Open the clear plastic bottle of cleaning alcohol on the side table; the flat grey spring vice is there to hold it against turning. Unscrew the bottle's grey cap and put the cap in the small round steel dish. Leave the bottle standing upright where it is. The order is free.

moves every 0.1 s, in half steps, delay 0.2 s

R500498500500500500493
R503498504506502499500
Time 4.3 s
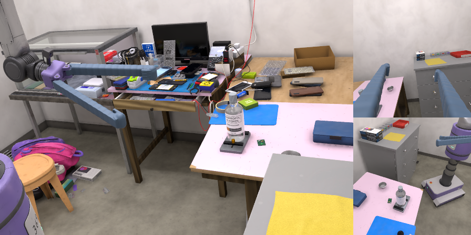C526 R462601494590524464459525412190e366468523

R509500511517506494481
R519506525532512490500
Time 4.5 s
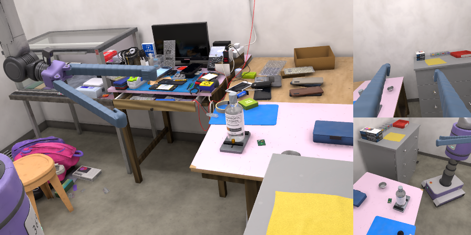C526 R462601494590524464459526413183e366468523

R531510540546518488474
R543512552558524486500
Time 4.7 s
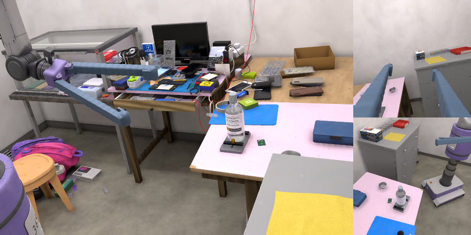C526 R463601496590524464457534416166e368468523

R554514562565528484464
R561514569567530485500
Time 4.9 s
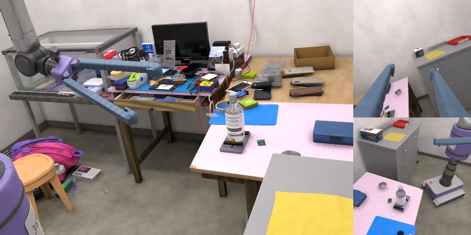C526 R467603501588527461452551429141e372468523

R565512569567532483463
R564510563567534483500
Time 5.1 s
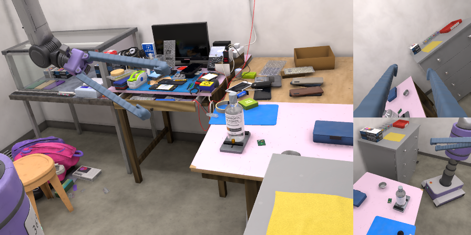C526 R474605508585532457448569450115e379467522

R564512563567534483471
R562512561567536483500
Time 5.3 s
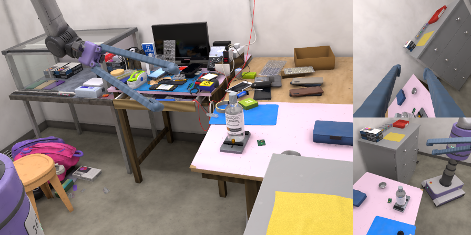C526 R483607517579539453449584484089e390468521

R563514559567538483487
R561514559565542484500
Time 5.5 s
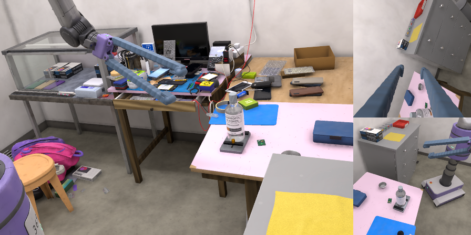C526 R490608524574546451454588513069e396468520

R557514556565544484500
R555514556565548484500
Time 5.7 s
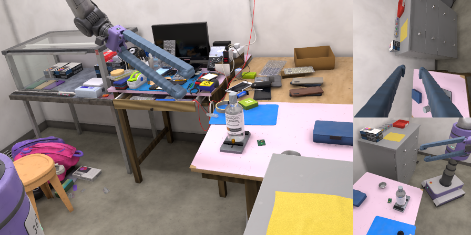C526 R496610530569553451464584541060e403469518

R553516556564550486500
R553516554564554488500
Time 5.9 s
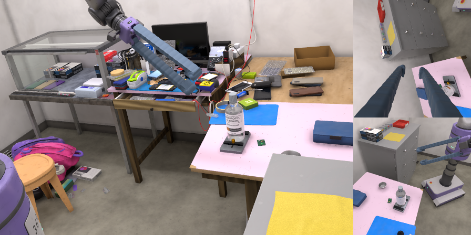C526 R501612535564559451475577559060e406470518

R554516552564558488500
R549518553562560490500
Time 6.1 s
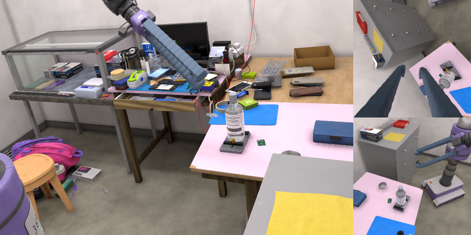C526 R509614543555569454499556583060e415472516

R547518553559562494500
R548520551557566496500
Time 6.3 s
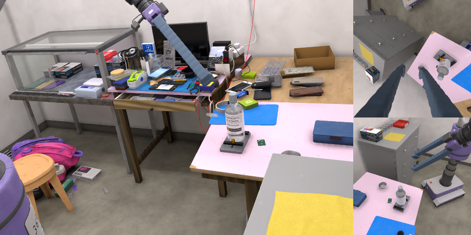C526 R513616547549576457516541590060e419472515

R548522549555570499500
R544526546550572501500
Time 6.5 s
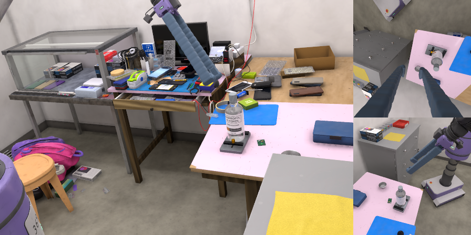C526 R520619554538585464545517587060e429476512

R544528546548572504500
R541530544546572506500
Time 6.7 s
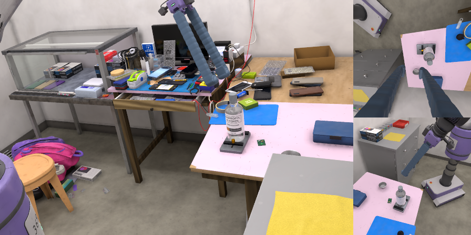C526 R524621559531590469563505577060e434478511

R539532542541572510500
R533532537535568511500
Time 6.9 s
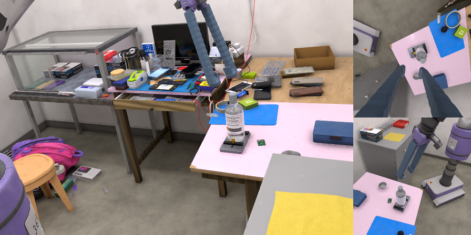C526 R530625565519596479586494551060e446486508

R526534532529564510500
R519528525523560509500
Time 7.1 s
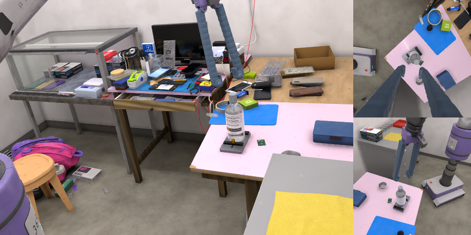C526 R533628568512598485595493531060e450489507

R514520518519554509500
R510516513513544506500
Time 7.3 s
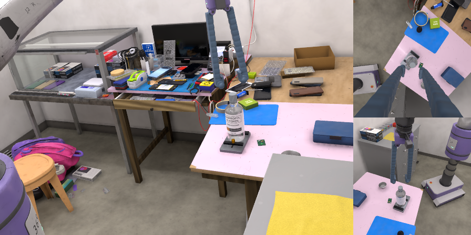C526 R536632571505600492600495507060e456495505

R505508507508532503500
R499504504504520501500
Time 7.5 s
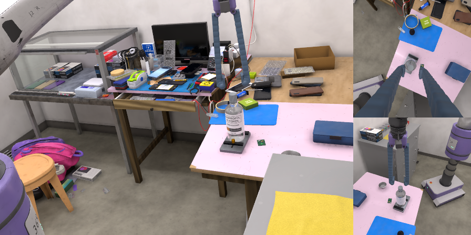C526 R538634573501600497599498487060e461499503

hold
hold
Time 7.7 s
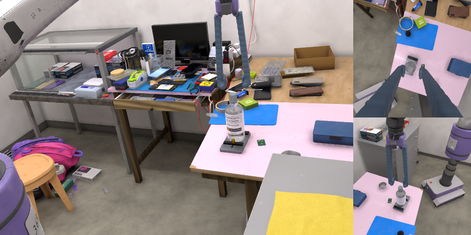C526 R538635574500600499597500477060e463501503

hold
hold
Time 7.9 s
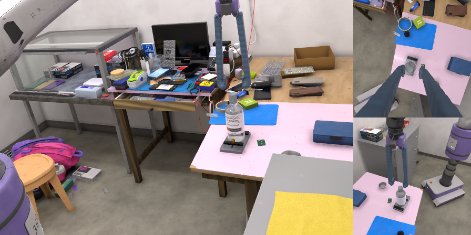C526 R538635574500600499597500475060e463501502

hold
hold
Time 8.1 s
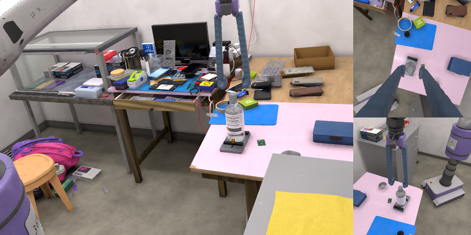C526 R538635574500600500597500475060e463501502

R496492497
hold
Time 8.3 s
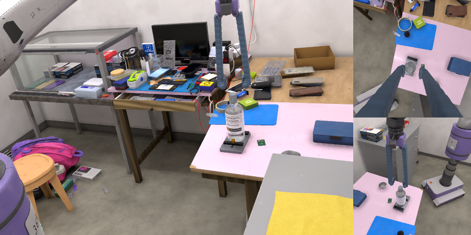C526 R538635574500600500597500475060e462500502

hold
hold
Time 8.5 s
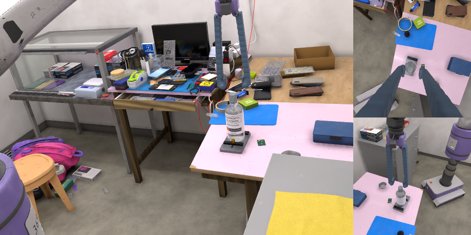C526 R538635574500600500597500475060e462500502

hold
R494502499502500500497
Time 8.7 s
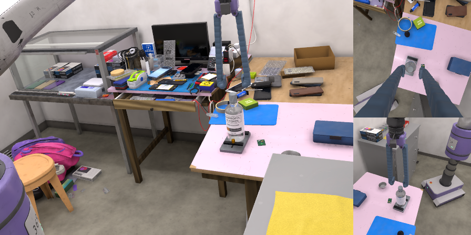C526 R538635574500600500597500475060e462500502

R490512501502500500491
R488524500
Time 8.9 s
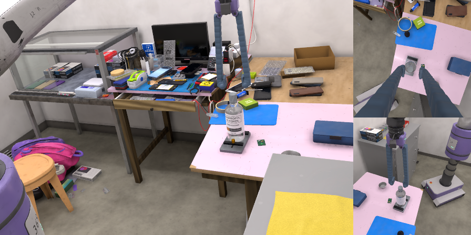C526 R538635574500600500597500475057e462499502

R490536503500500500496
R494538501
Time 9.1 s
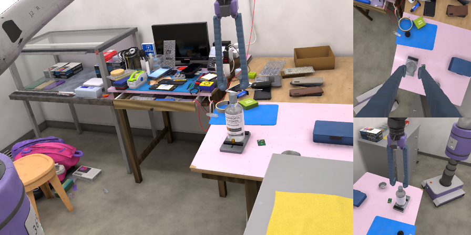C526 R537637574500600500597500475051e462499502

R498532500
R498518500
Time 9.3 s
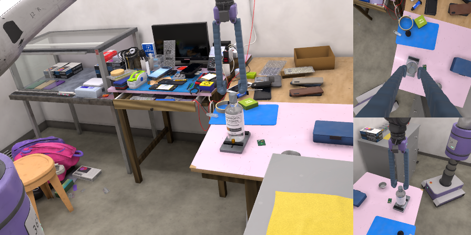C526 R536642574500600500597500475047e462500503

R498508498
R498502498
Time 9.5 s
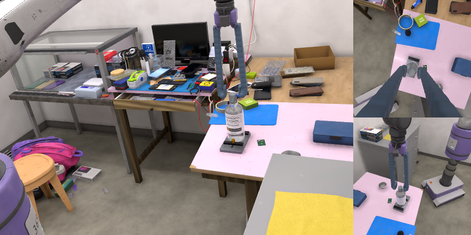C526 R536645574500600500597500475047e463502503

hold
hold
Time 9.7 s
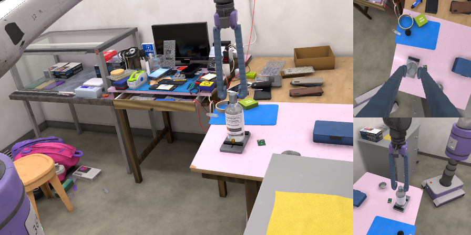C526 R536646574500600500597500475047e463503503

R498496500500500500468
hold
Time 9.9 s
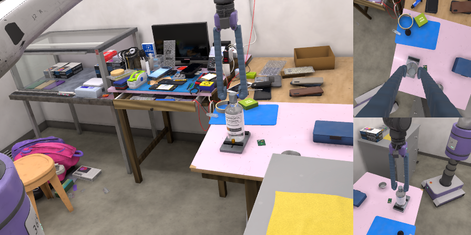C526 R536647574500600500597500475047e463503503

hold
hold
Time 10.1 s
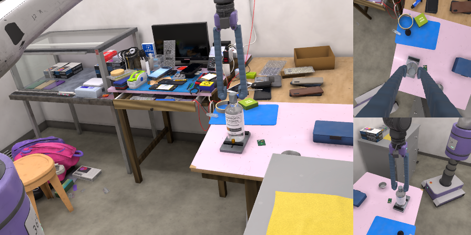C526 R536647574500600500597500475038e463503503

R498498500
R498504500
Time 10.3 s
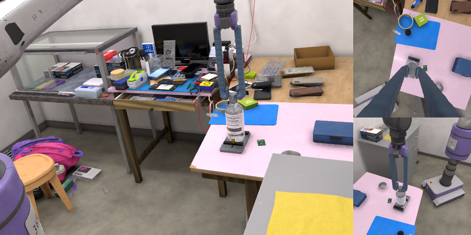C526 R536647574500600500597500475028e463503503

R496510497
R496520497
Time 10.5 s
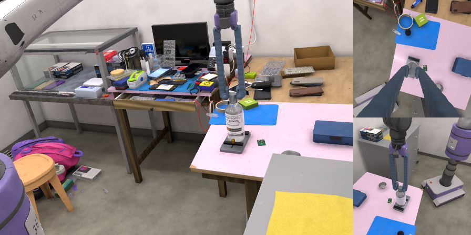C526 R536647574500600500597500475028e463503503

R496528497
R496530497
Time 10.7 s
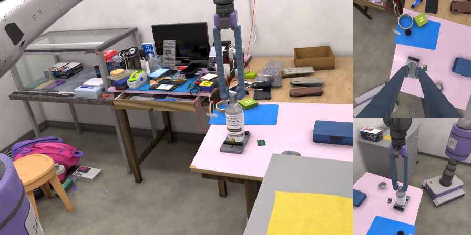C526 R536647574500600500597500475028e463503504

hold
hold
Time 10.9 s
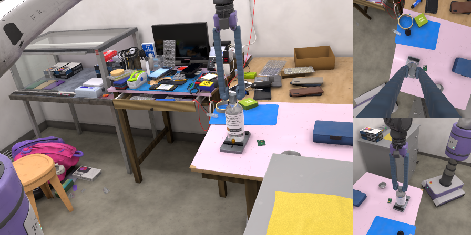C526 R536647574500600500597500475028e463503504

R494538499
R492544501
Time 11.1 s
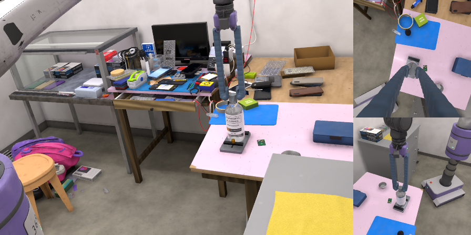C526 R536647574500600501597500475028e463503504

R492548501
R492550501500498502500
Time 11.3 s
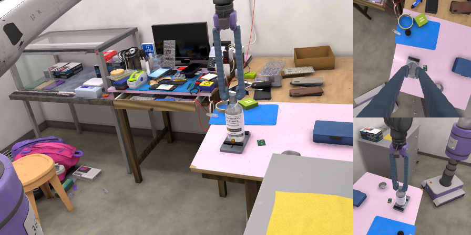C526 R536647574501600500597500475028e463503504

R492552501499488504500
R494552499499478504500
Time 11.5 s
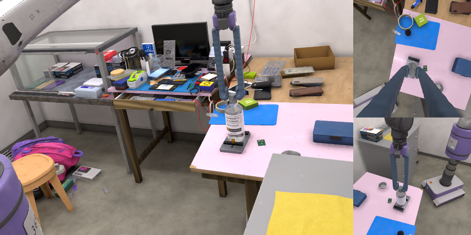C526 R535647574501600501597499475028e463503504

R494550499498472502500
R494548499498470502500
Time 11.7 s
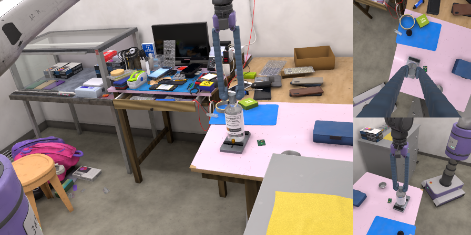C526 R535647575501600501598500480029e463503504

R492548499498468502500
R494548499498466502500
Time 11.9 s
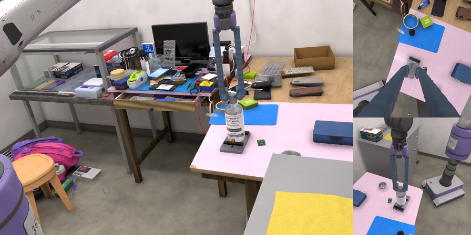C526 R535647575501600501600499491028e463503504

R494548499498462502500
R494548499498458502500
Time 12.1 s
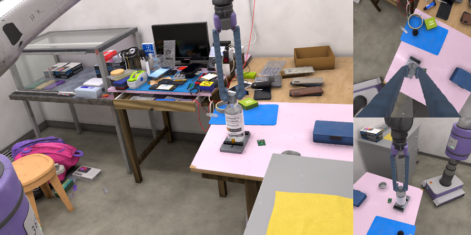C526 R535647575501600501600499499028e463503504

R494548499500450502500
R494548499500440502500
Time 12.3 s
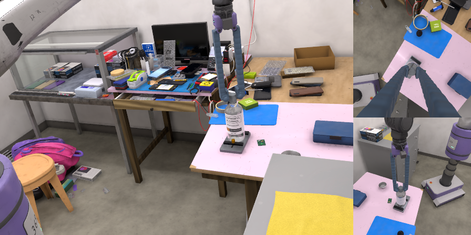C526 R535647575501600501599499512028e463503504

R494548499498436502500
R494548499498442502500
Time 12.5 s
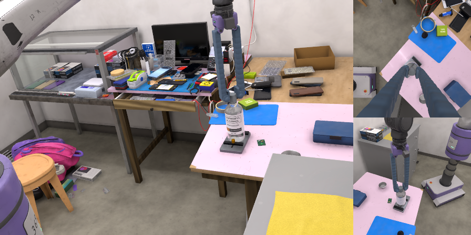C526 R535647575501600501595499531028e463503504

R494548499498464502500
hold
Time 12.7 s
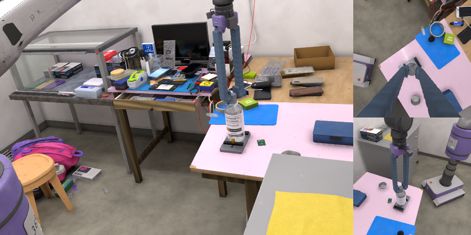C526 R535647575500600501586499552028e463503504

hold
R494546499500482502500
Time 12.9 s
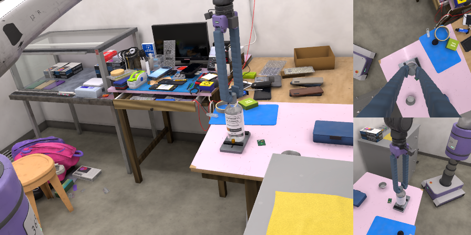C526 R535647575500600501580499560028e463504504

R494542499500464502500
R496538499498444500500
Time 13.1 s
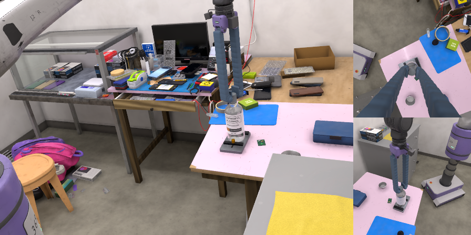C526 R535647575500600501579499561028e463504504

R496532499498426500500
R498524498500418500500
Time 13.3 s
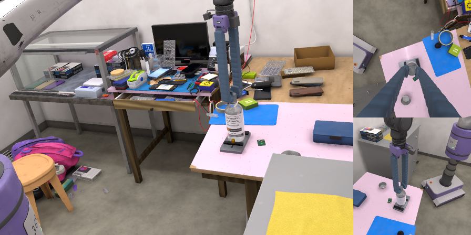C526 R535647574500600501568499573028e463503504

R500518498500418502500
R500512498500416500500
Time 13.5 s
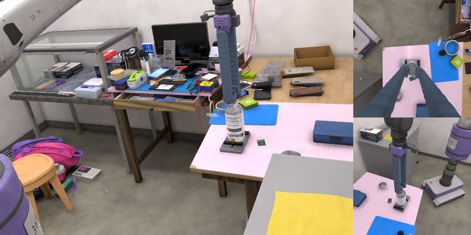C526 R535647574500600501544499590028e463503504

R500508500500416500500
R500504500500416500500
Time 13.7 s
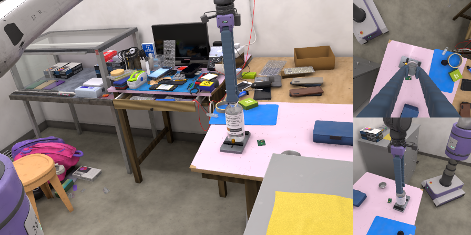C526 R536647574499600501507499600028e463503503

R500502500500416498500
R500502500500418498500
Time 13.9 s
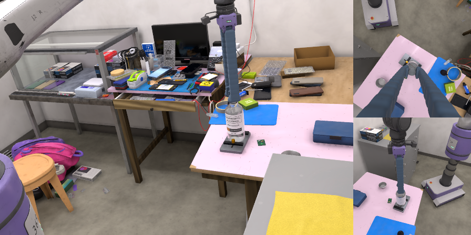C526 R536647574499600501484499599028e463503503

R500502500500418498500
R500502500500416498500
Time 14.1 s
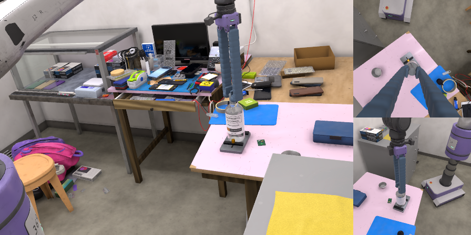C526 R536647574499600501454499589028e463503503

R500502500500416498500
R500502500500418498500
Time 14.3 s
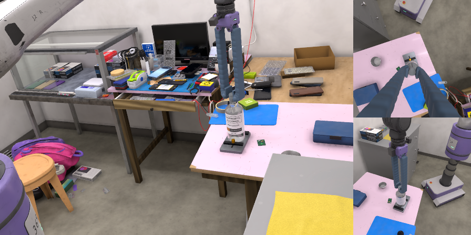C526 R536647574499600500430499571028e463504503

R500502500500418498500
R500502500500416498500
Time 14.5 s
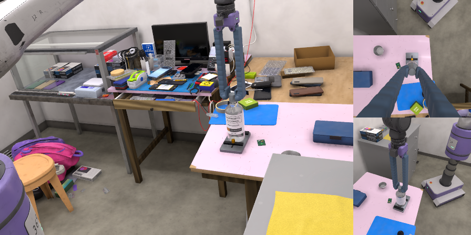C526 R536647574499600500411499546028e463503503

R498502500500416498500
R498502500500416498500
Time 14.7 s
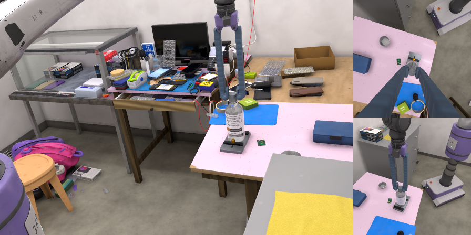C526 R536647574499600500400499509028e463504503

R498502500500416498500
R500502500500418498500
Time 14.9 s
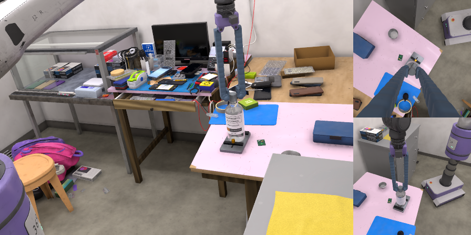C526 R536647574499600500402499478028e463504503

R500502500502418500500
R500502500502416500500
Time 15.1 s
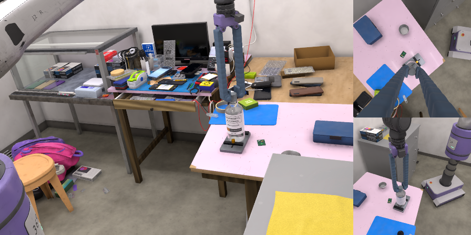C526 R536647574499600500410499456028e463504503

R498502500502416498500
R498502500500418498500
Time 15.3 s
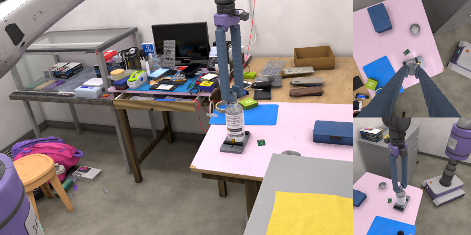C526 R536647574499600500427499431028e463504503

R498502500500416498500
R498502500502416500500
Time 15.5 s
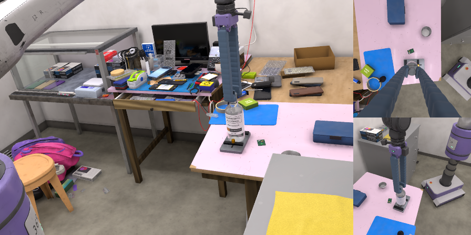C526 R536647574499600500452500412028e463504503

R498502500502418500500
R498502500502418500500
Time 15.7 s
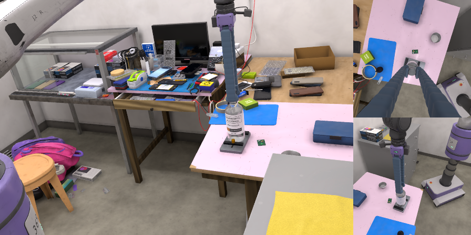C526 R536647574500600500481500402028e463504504

R498502500502420500500
R498502500502434500500
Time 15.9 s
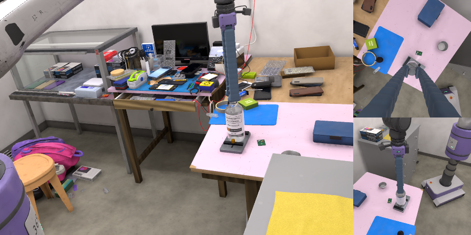C526 R536647574500600500512500401028e463504503

R498502500502454500517
R498502500502476500500
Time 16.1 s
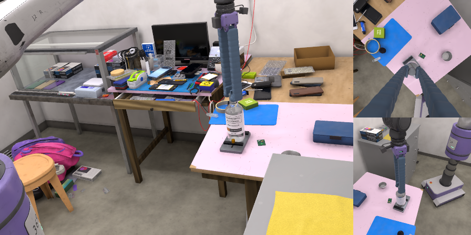C526 R536647574500600500543500410028e463503503

hold
hold
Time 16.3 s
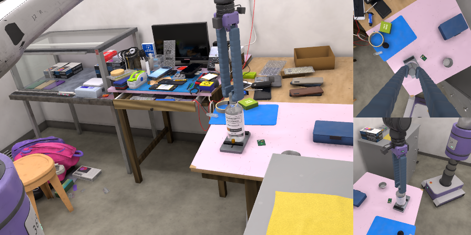C526 R536647574500600500551500414040e463503503

R498494500500502500500
R498496500500516500500
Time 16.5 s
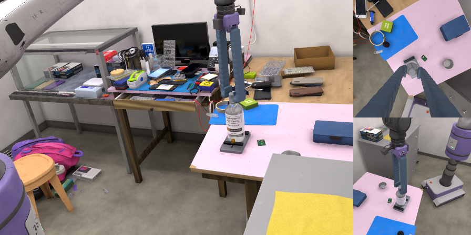C526 R536647574499600500553501415046e463503503

R498496500500532500500
R498494498500554500500
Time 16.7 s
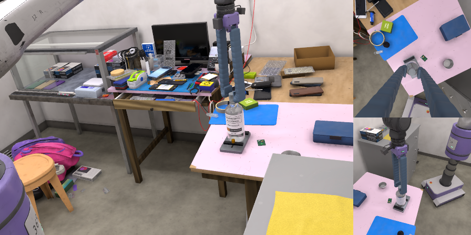C526 R536647574499600500551501414046e463503503

R498494500500572500500
R498494500500580500500
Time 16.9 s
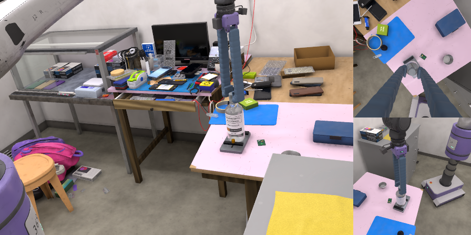C526 R536647574499600500537501407046e463503503

R498492500500580500500
R498492500500580500500
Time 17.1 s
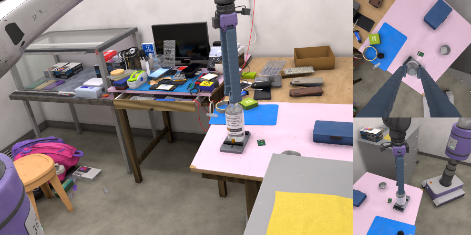C526 R536647574499600501509501400046e463503503

R498492498500582500500
R500492498498582500500
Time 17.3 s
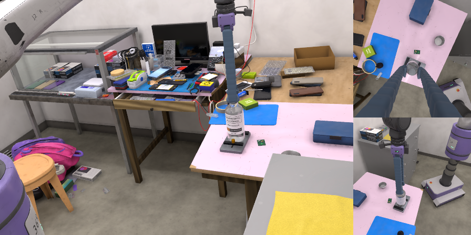C526 R536646574499600501478501402046e463503503

R500492500498582500500
R498494502500580500500
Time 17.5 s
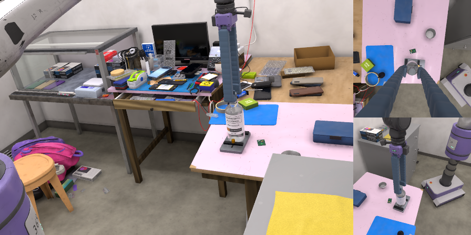C526 R536646574499600501449500414046e463502503

R496494497500580500500
R498492498500582500500
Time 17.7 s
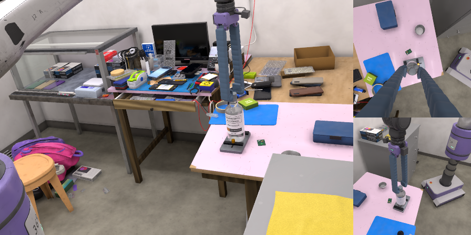C526 R536646574500600500425500433046e463503503

R498492500500582500500
R498494500500580500500
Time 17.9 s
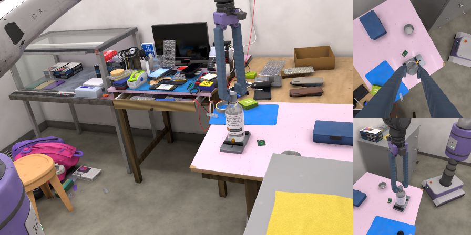C526 R536645574500600500409500459046e463502503

R498494498500580500500
R498496500500582500500
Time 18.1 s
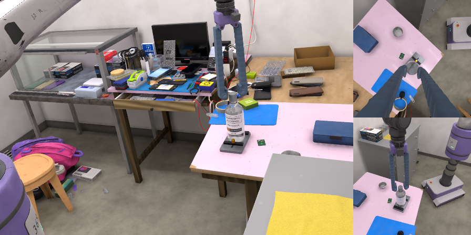C526 R536645574500600500401500489046e463502503

R498496500500582500500
R498496500500580500500
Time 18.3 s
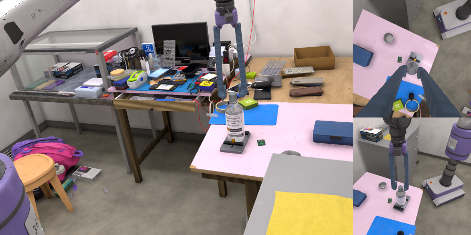C526 R536645574500600501402500519046e463502503

R498496500500580500500
R498496500500582500500
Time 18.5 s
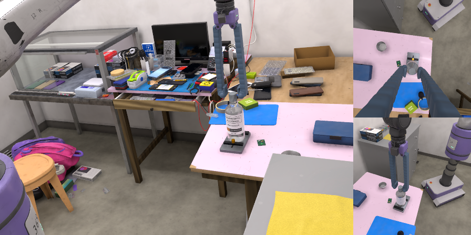C526 R536645574500600500416500554046e463502503

R498496498500582500500
R498496498500582500500
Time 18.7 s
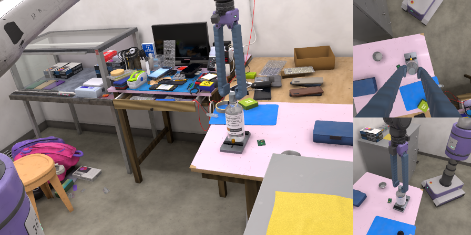C526 R536645574500600500431500572046e463502503

R500496500500580500500
R500498500500580500500
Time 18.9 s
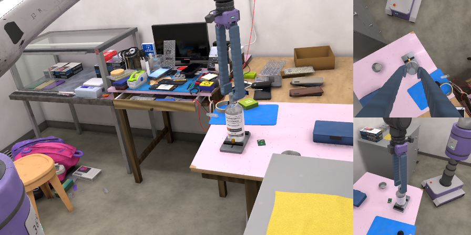C526 R536645574500600500456500590046e463502503

R498498500500582500500
R496496497500582500500
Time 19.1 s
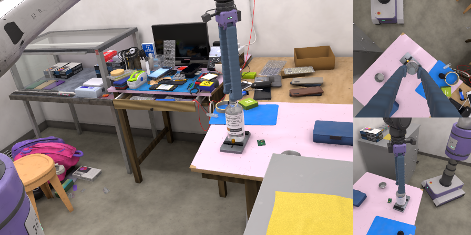C526 R536645574500600500485500599046e463502503

R498496498500580500500
R498496500500580500500
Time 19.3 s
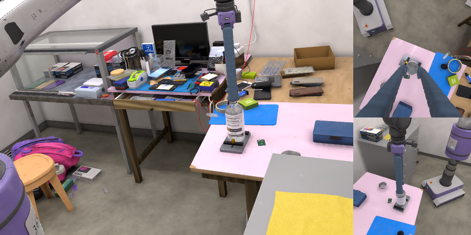C526 R536645574500600500524500597046e463502503

R498496500500578500500
R498496500500564500500
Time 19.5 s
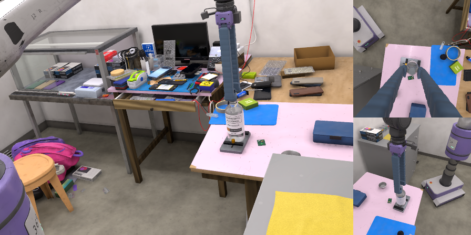C526 R536645574500600500552500585046e463502503

R498496498502544500500
R500496498502522500500
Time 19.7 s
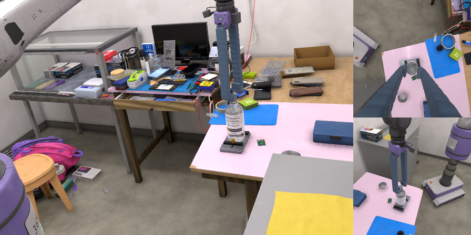C526 R536645574500600500568500573046e463503503

hold
hold
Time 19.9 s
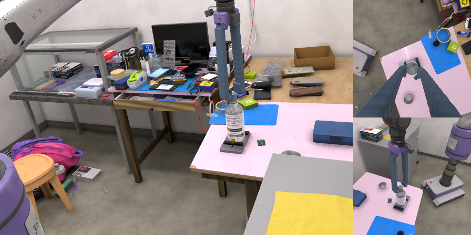C526 R536645574499600501578500562046e463502503

hold
R496496499500500498478
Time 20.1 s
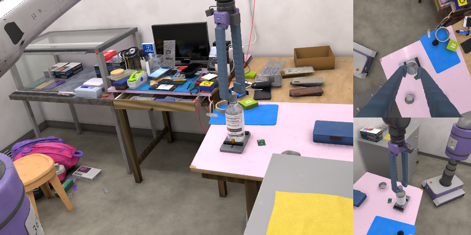C526 R536645574499600501578500562046e463502503

hold
R498496500
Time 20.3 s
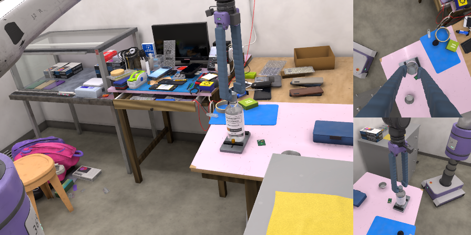C526 R536645574499600501578500562045e463502503

hold
R500496500500496500500
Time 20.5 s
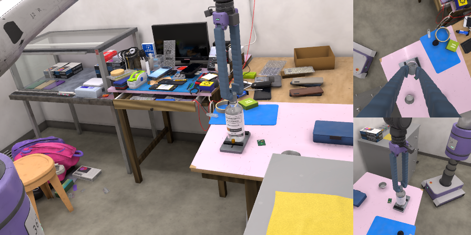C526 R536645574500600501578500562029e462501503

R500496500500484500493
R500496500500468500504
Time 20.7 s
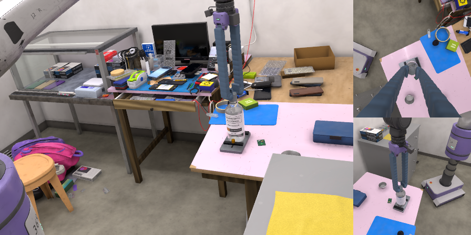C526 R536645574500600501578500563029e463501503

R498496500500446500500
R498496500500428498500
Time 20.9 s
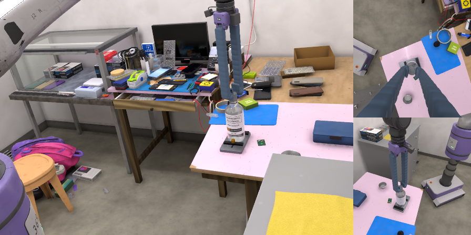C526 R536645574499600501573500569028e463502503

R498494500500420498500
R498494500500418500500
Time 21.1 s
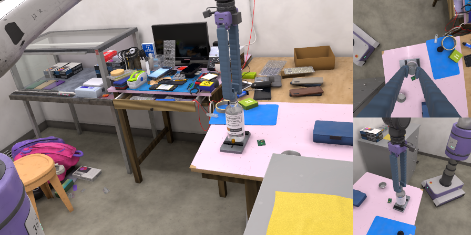C526 R536645574499600500555500584028e463502503

R500494500500420500500
R498494500500420498500
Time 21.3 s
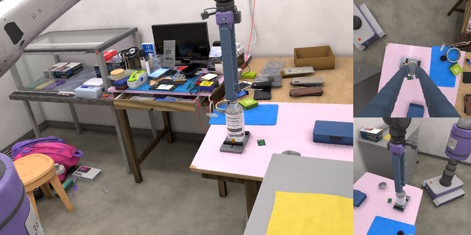C526 R536645574499600500527500596029e463502503

R498496500500418498500
R498496500500418500500
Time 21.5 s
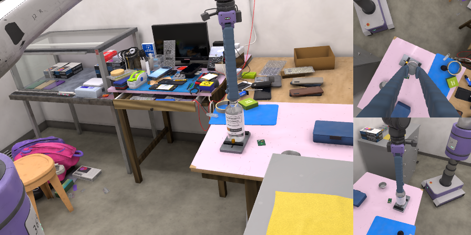C526 R536645574499600500489500599029e463502503

R500496498500418500500
R500494498502418500500
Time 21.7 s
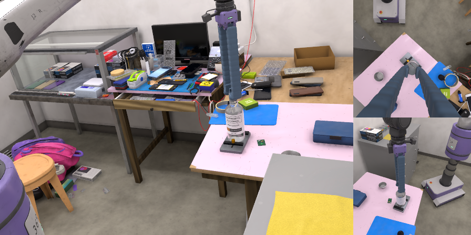C526 R536645574500600500466500594029e463502503

R498494500502420498500
R498496500500420498500
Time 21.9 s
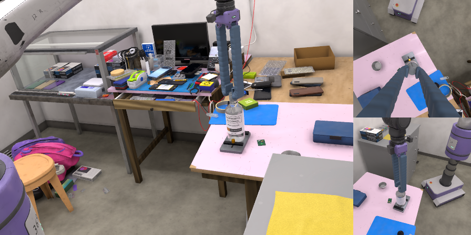C526 R536645574499600500433499575029e463502503

R498494500500418498500
R498494500500418500500
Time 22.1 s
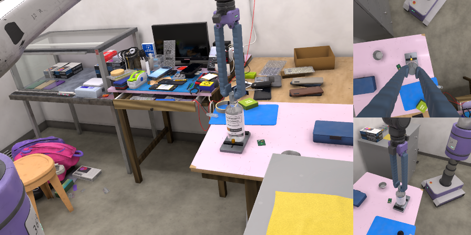C526 R536645574499600500418499558029e463502503

R498494500500418500500
R498494500500420500500
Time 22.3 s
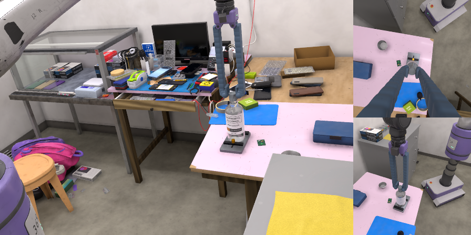C526 R536644574500600500405500530029e463502503

R498494500500420498500
R498494500502418500500
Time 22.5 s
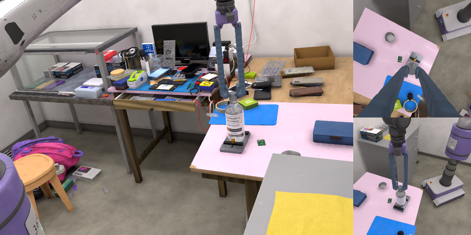C526 R536644574499600500400499492029e463502503

R498494498500418500500
R500494498500418500500
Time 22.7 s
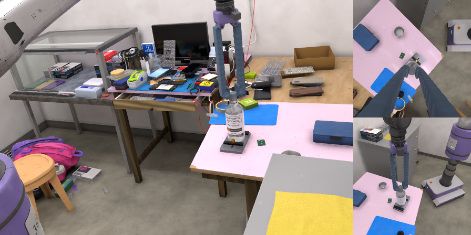C526 R536644574500600500405500470029e463502503

R498494500500418500500
R498494500502420500500
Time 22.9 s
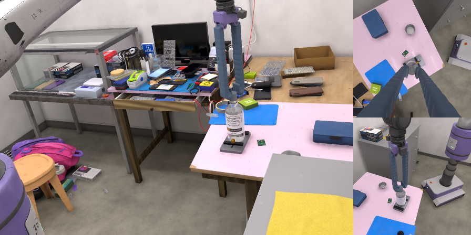C526 R536644574500600500419500442029e463502503

R498494500502420500500
R498494500500418500500
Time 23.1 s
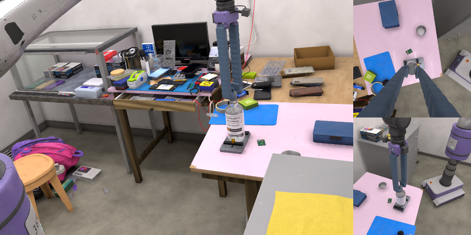C526 R536644574499600500440500420029e463502503

R498494500500418498500
R498494500502418498500
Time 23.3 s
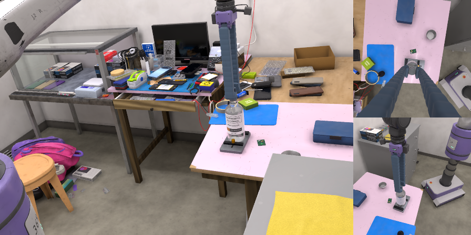C526 R536644574499600500467500406029e463502503

R498494498502418500500
R500496500500422500500
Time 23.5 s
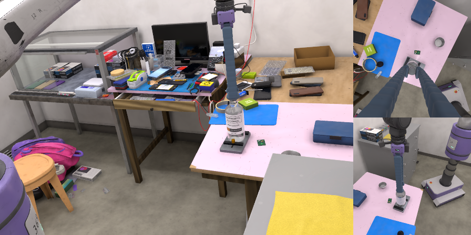C526 R536644574500600500497500400029e463502503

R498496498500438500500
R498496500500458500500
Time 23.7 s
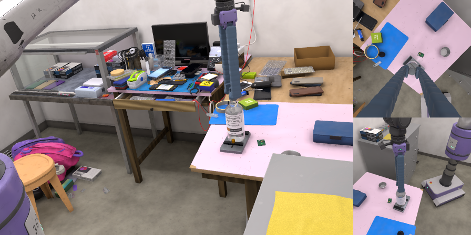C526 R536644574500600501528501404029e463501503

R498492498500478500500
R498490500
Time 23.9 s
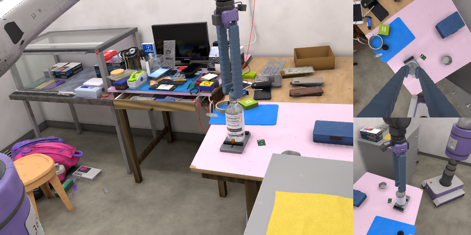C526 R536644574500600500547500412029e463502503

hold
hold
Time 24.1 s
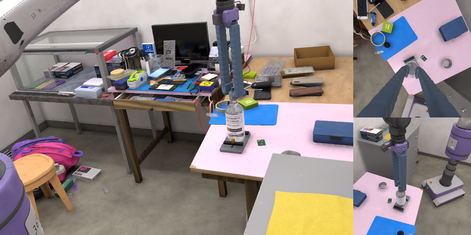C526 R536644574500600500553501415029e463502503

R498496498
hold
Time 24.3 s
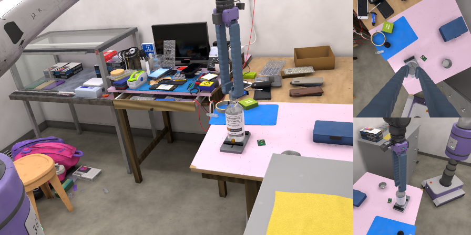C526 R536643574500600500553500415029e463501503

hold
R498490500
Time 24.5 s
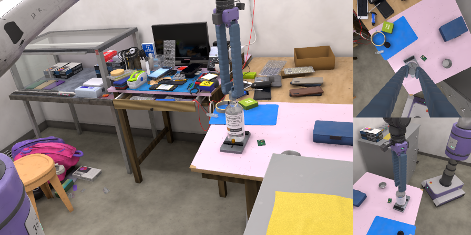C526 R536643574500600500553500415029e463501503

R498480500
R500462498
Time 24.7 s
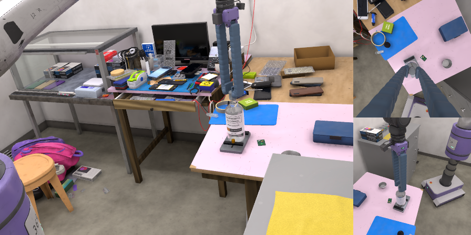C526 R536643574500600500552500415029e463501503

R505448491
R522442469500504500500
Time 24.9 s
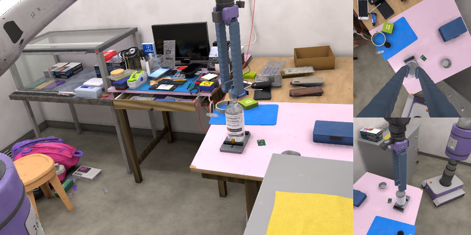C526 R536640574500600500552500415029e462500503

R543444447500508500500
R558462431500512502500
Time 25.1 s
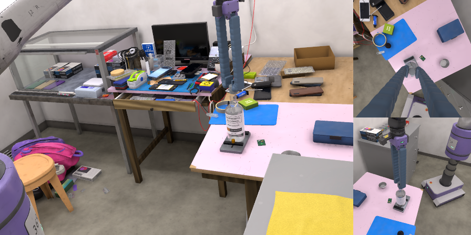C526 R537635573500600500552500415029e462498501

R565486424500514502500
R567506422498512500500
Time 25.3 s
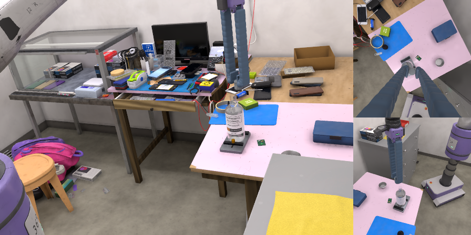C526 R545629564500600501548501412029e466495495

R565514422498512498500
R562526426498512498500
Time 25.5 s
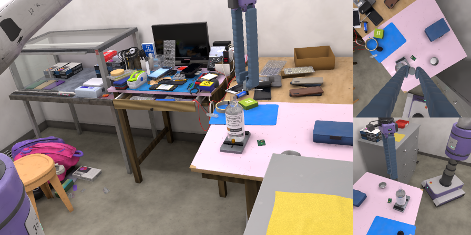C526 R550629558499600501544502410029e468495493

R562536428498512498500
R559550433498510498500
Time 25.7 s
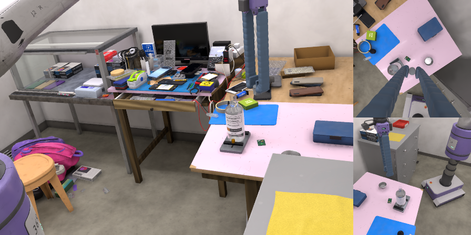C526 R557631549499600501540501408029e472497488

R553560438498510498500
R545568448498508498500
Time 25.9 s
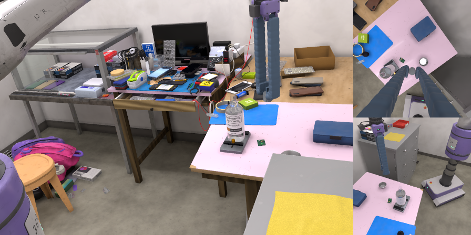C526 R564636542499600501536501407029e477500484

R538580455500506498500
R529588466501506496500
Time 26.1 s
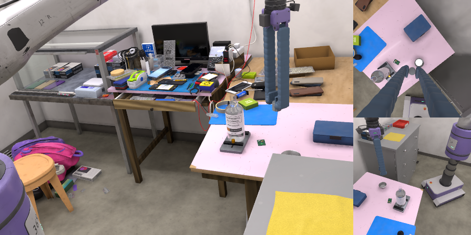C526 R570644535499600500533501406029e481506482

R522592475
R515588482501502496500
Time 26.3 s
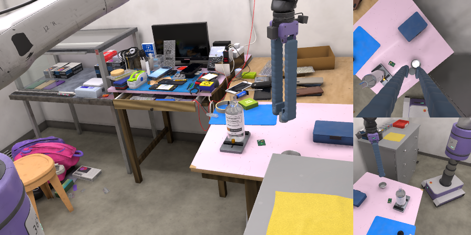C526 R574653531498600500531501405029e485512479

R508582489500502498500
R503566494500502498500
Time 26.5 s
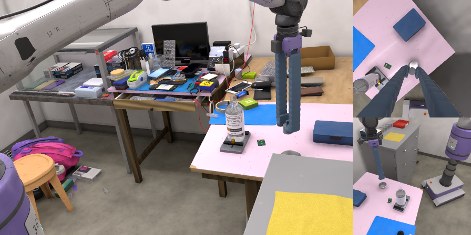C526 R576664528499600500530500404029e488518479

R500552498
R500532500
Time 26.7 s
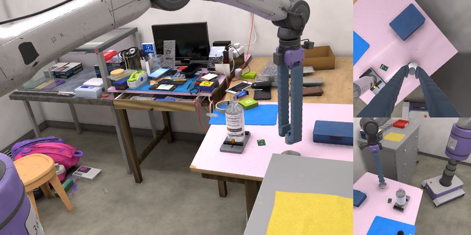C526 R577673527499600500529500404029e490524478

R500518500
R498506500
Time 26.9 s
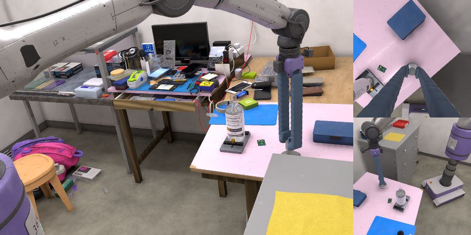C526 R577678527500600500529500404029e490528479

hold
hold
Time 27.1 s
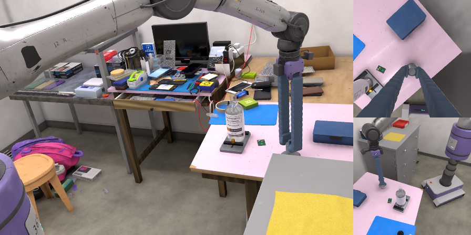C526 R577680527500600500529500404029e491529479

hold
hold
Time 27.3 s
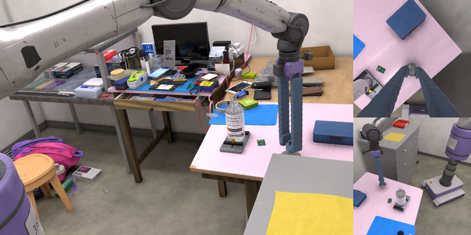C526 R577680527500600500529500404029e491529479

R498500498
R498508498
R498516498
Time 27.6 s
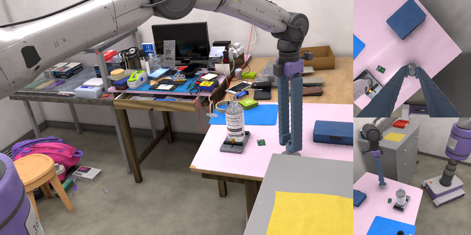C526 R577680527500600500529500404029e491530479

R498522500
R500520500
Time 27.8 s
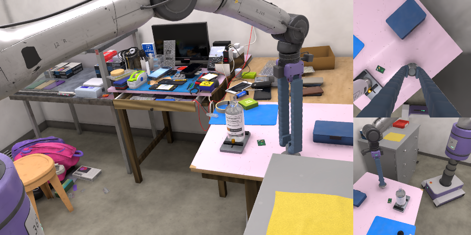C526 R577682527500600500529500404029e491530479

R500518500
R498512500
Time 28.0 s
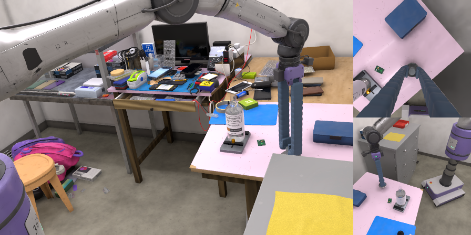C526 R577685527500600500529500404029e491532479

R498506500
hold
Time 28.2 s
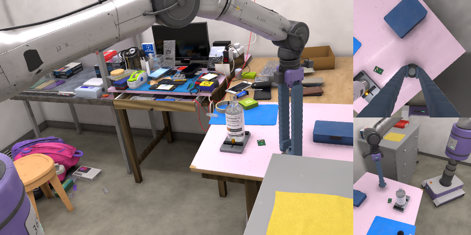C526 R577688527500600500529500404029e491535479

hold
hold
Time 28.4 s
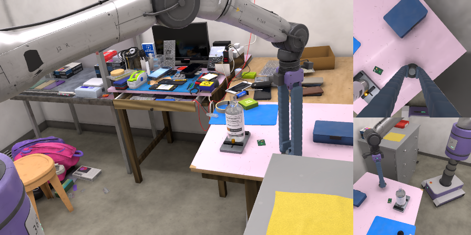C526 R577688527500600500529500404029e491535479

R498496500500500500515
hold
hold
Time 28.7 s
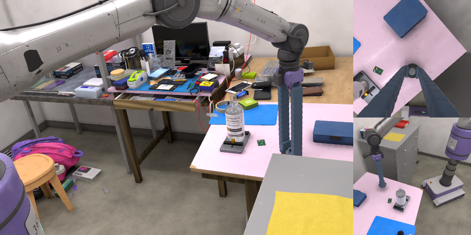C526 R577688527500600500529500404029e491535479

hold
R500494500
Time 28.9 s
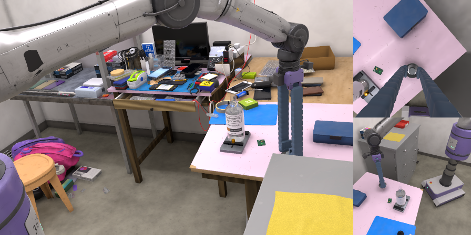C526 R577688527500600500529500404044e491535479

R500484500
R498472498500500498500
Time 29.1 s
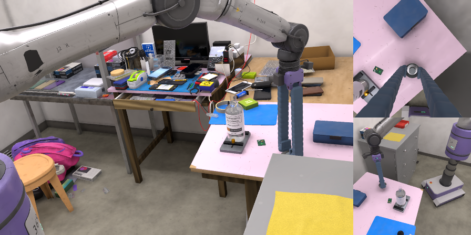C526 R577688527500600500529500404044e491535479

R498462498501500496500
R496460499503500494506
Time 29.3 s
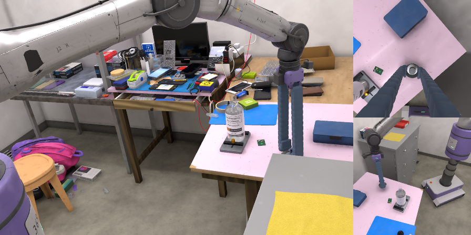C526 R577686527500600500529500404044e491532479

R498462500505500493500
R498464500505500491506
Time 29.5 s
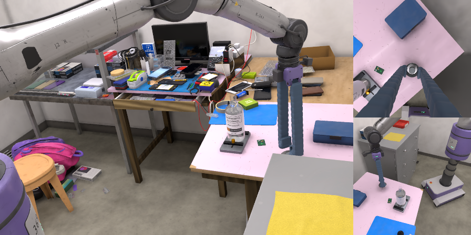C526 R577682527502600501529500404044e490526479

R500466500505500491500
R498468500505500491508
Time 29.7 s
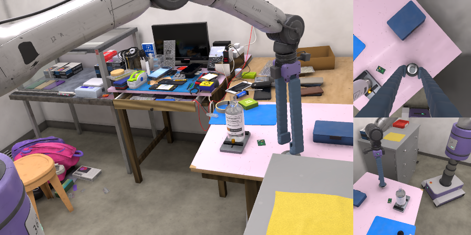C526 R577680527504600502529501404050e489522478

R500472500506500489500
R500470500508500487510
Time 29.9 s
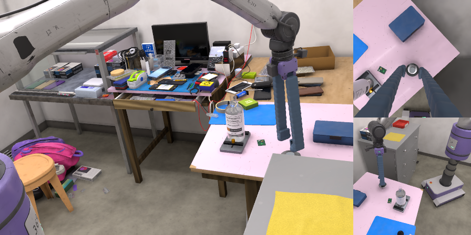C526 R577676527509599505529502404061e486511477

R498470502508498487500
R498472500508500487509
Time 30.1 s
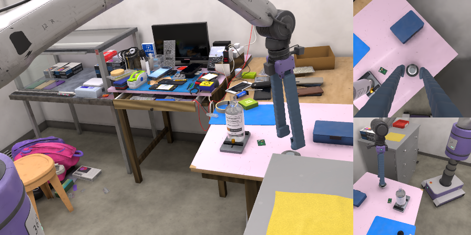C526 R577674527513599507529503404064e485508476

R498474500508500485500
R498472500508500485508
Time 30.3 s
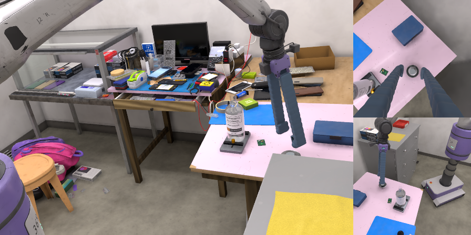C526 R577671527518598510529504404074e483501475

R500470500508500483500
R500470500510500483506
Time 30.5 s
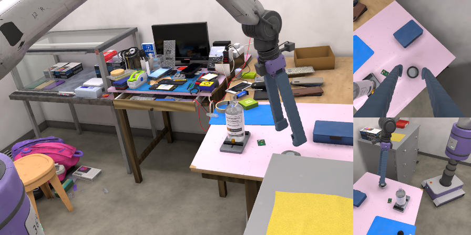C526 R577668527524596513529506405083e481495474

R498472500511500481500
R500470500511500481503
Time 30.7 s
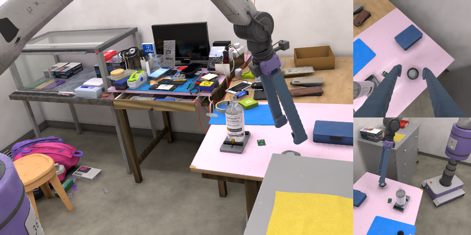C526 R578665527530594516530507405091e478490473

R498470502511500479500
R500468502513500480500
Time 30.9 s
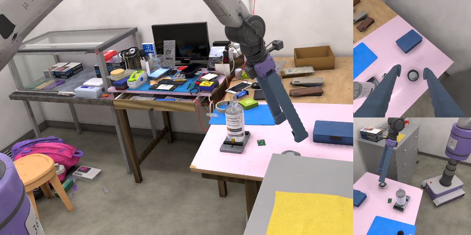C526 R578663527537591520530509405097e476485471

R500468500511500479500
R498470502509500481500
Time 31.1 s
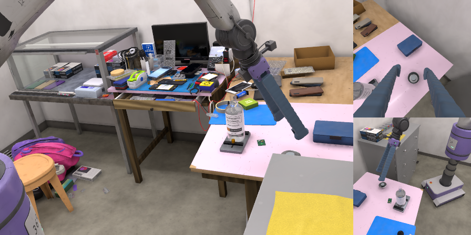C526 R578659527545585525532511406100e474480470

R498476500508500485500
R500480498508500489500
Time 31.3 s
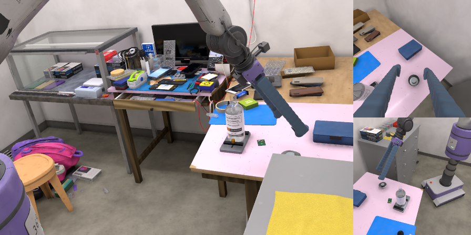C526 R578656527552581528532512406100e473478469

R500484500505500493500
R498488500503500494500
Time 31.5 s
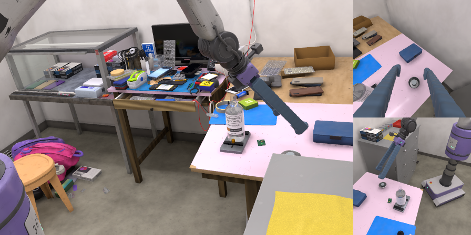C526 R578654527555578530533513406100e472478469

R498492500
hold
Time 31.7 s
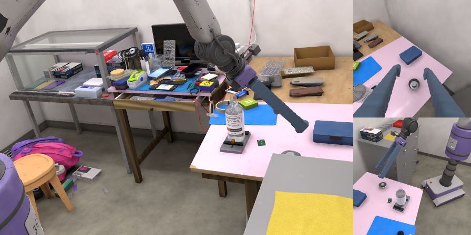C526 R578653527558575532533514407100e472478469

hold
hold
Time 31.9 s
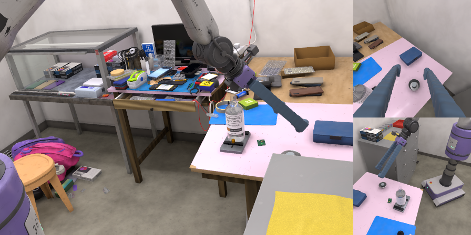C526 R578652527559574532533514407100e472477469

hold
hold
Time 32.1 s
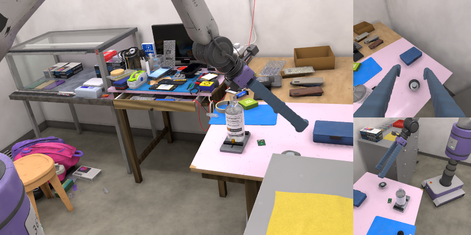C526 R578652527559574532533514407100e472478469

hold
hold
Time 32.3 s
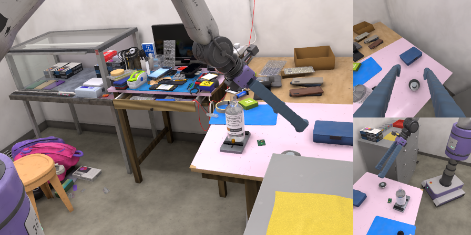C526 R578652527559574532533514407100e472478469

hold
hold
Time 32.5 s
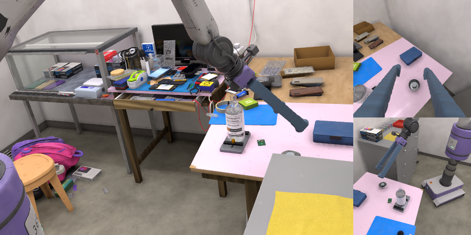C526 R578652527559574532533514407100e472478469

hold
hold
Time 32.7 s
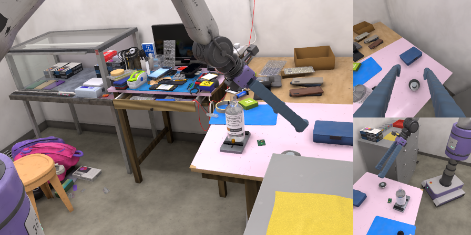C526 R578652527559574532533514407100e472478469

done
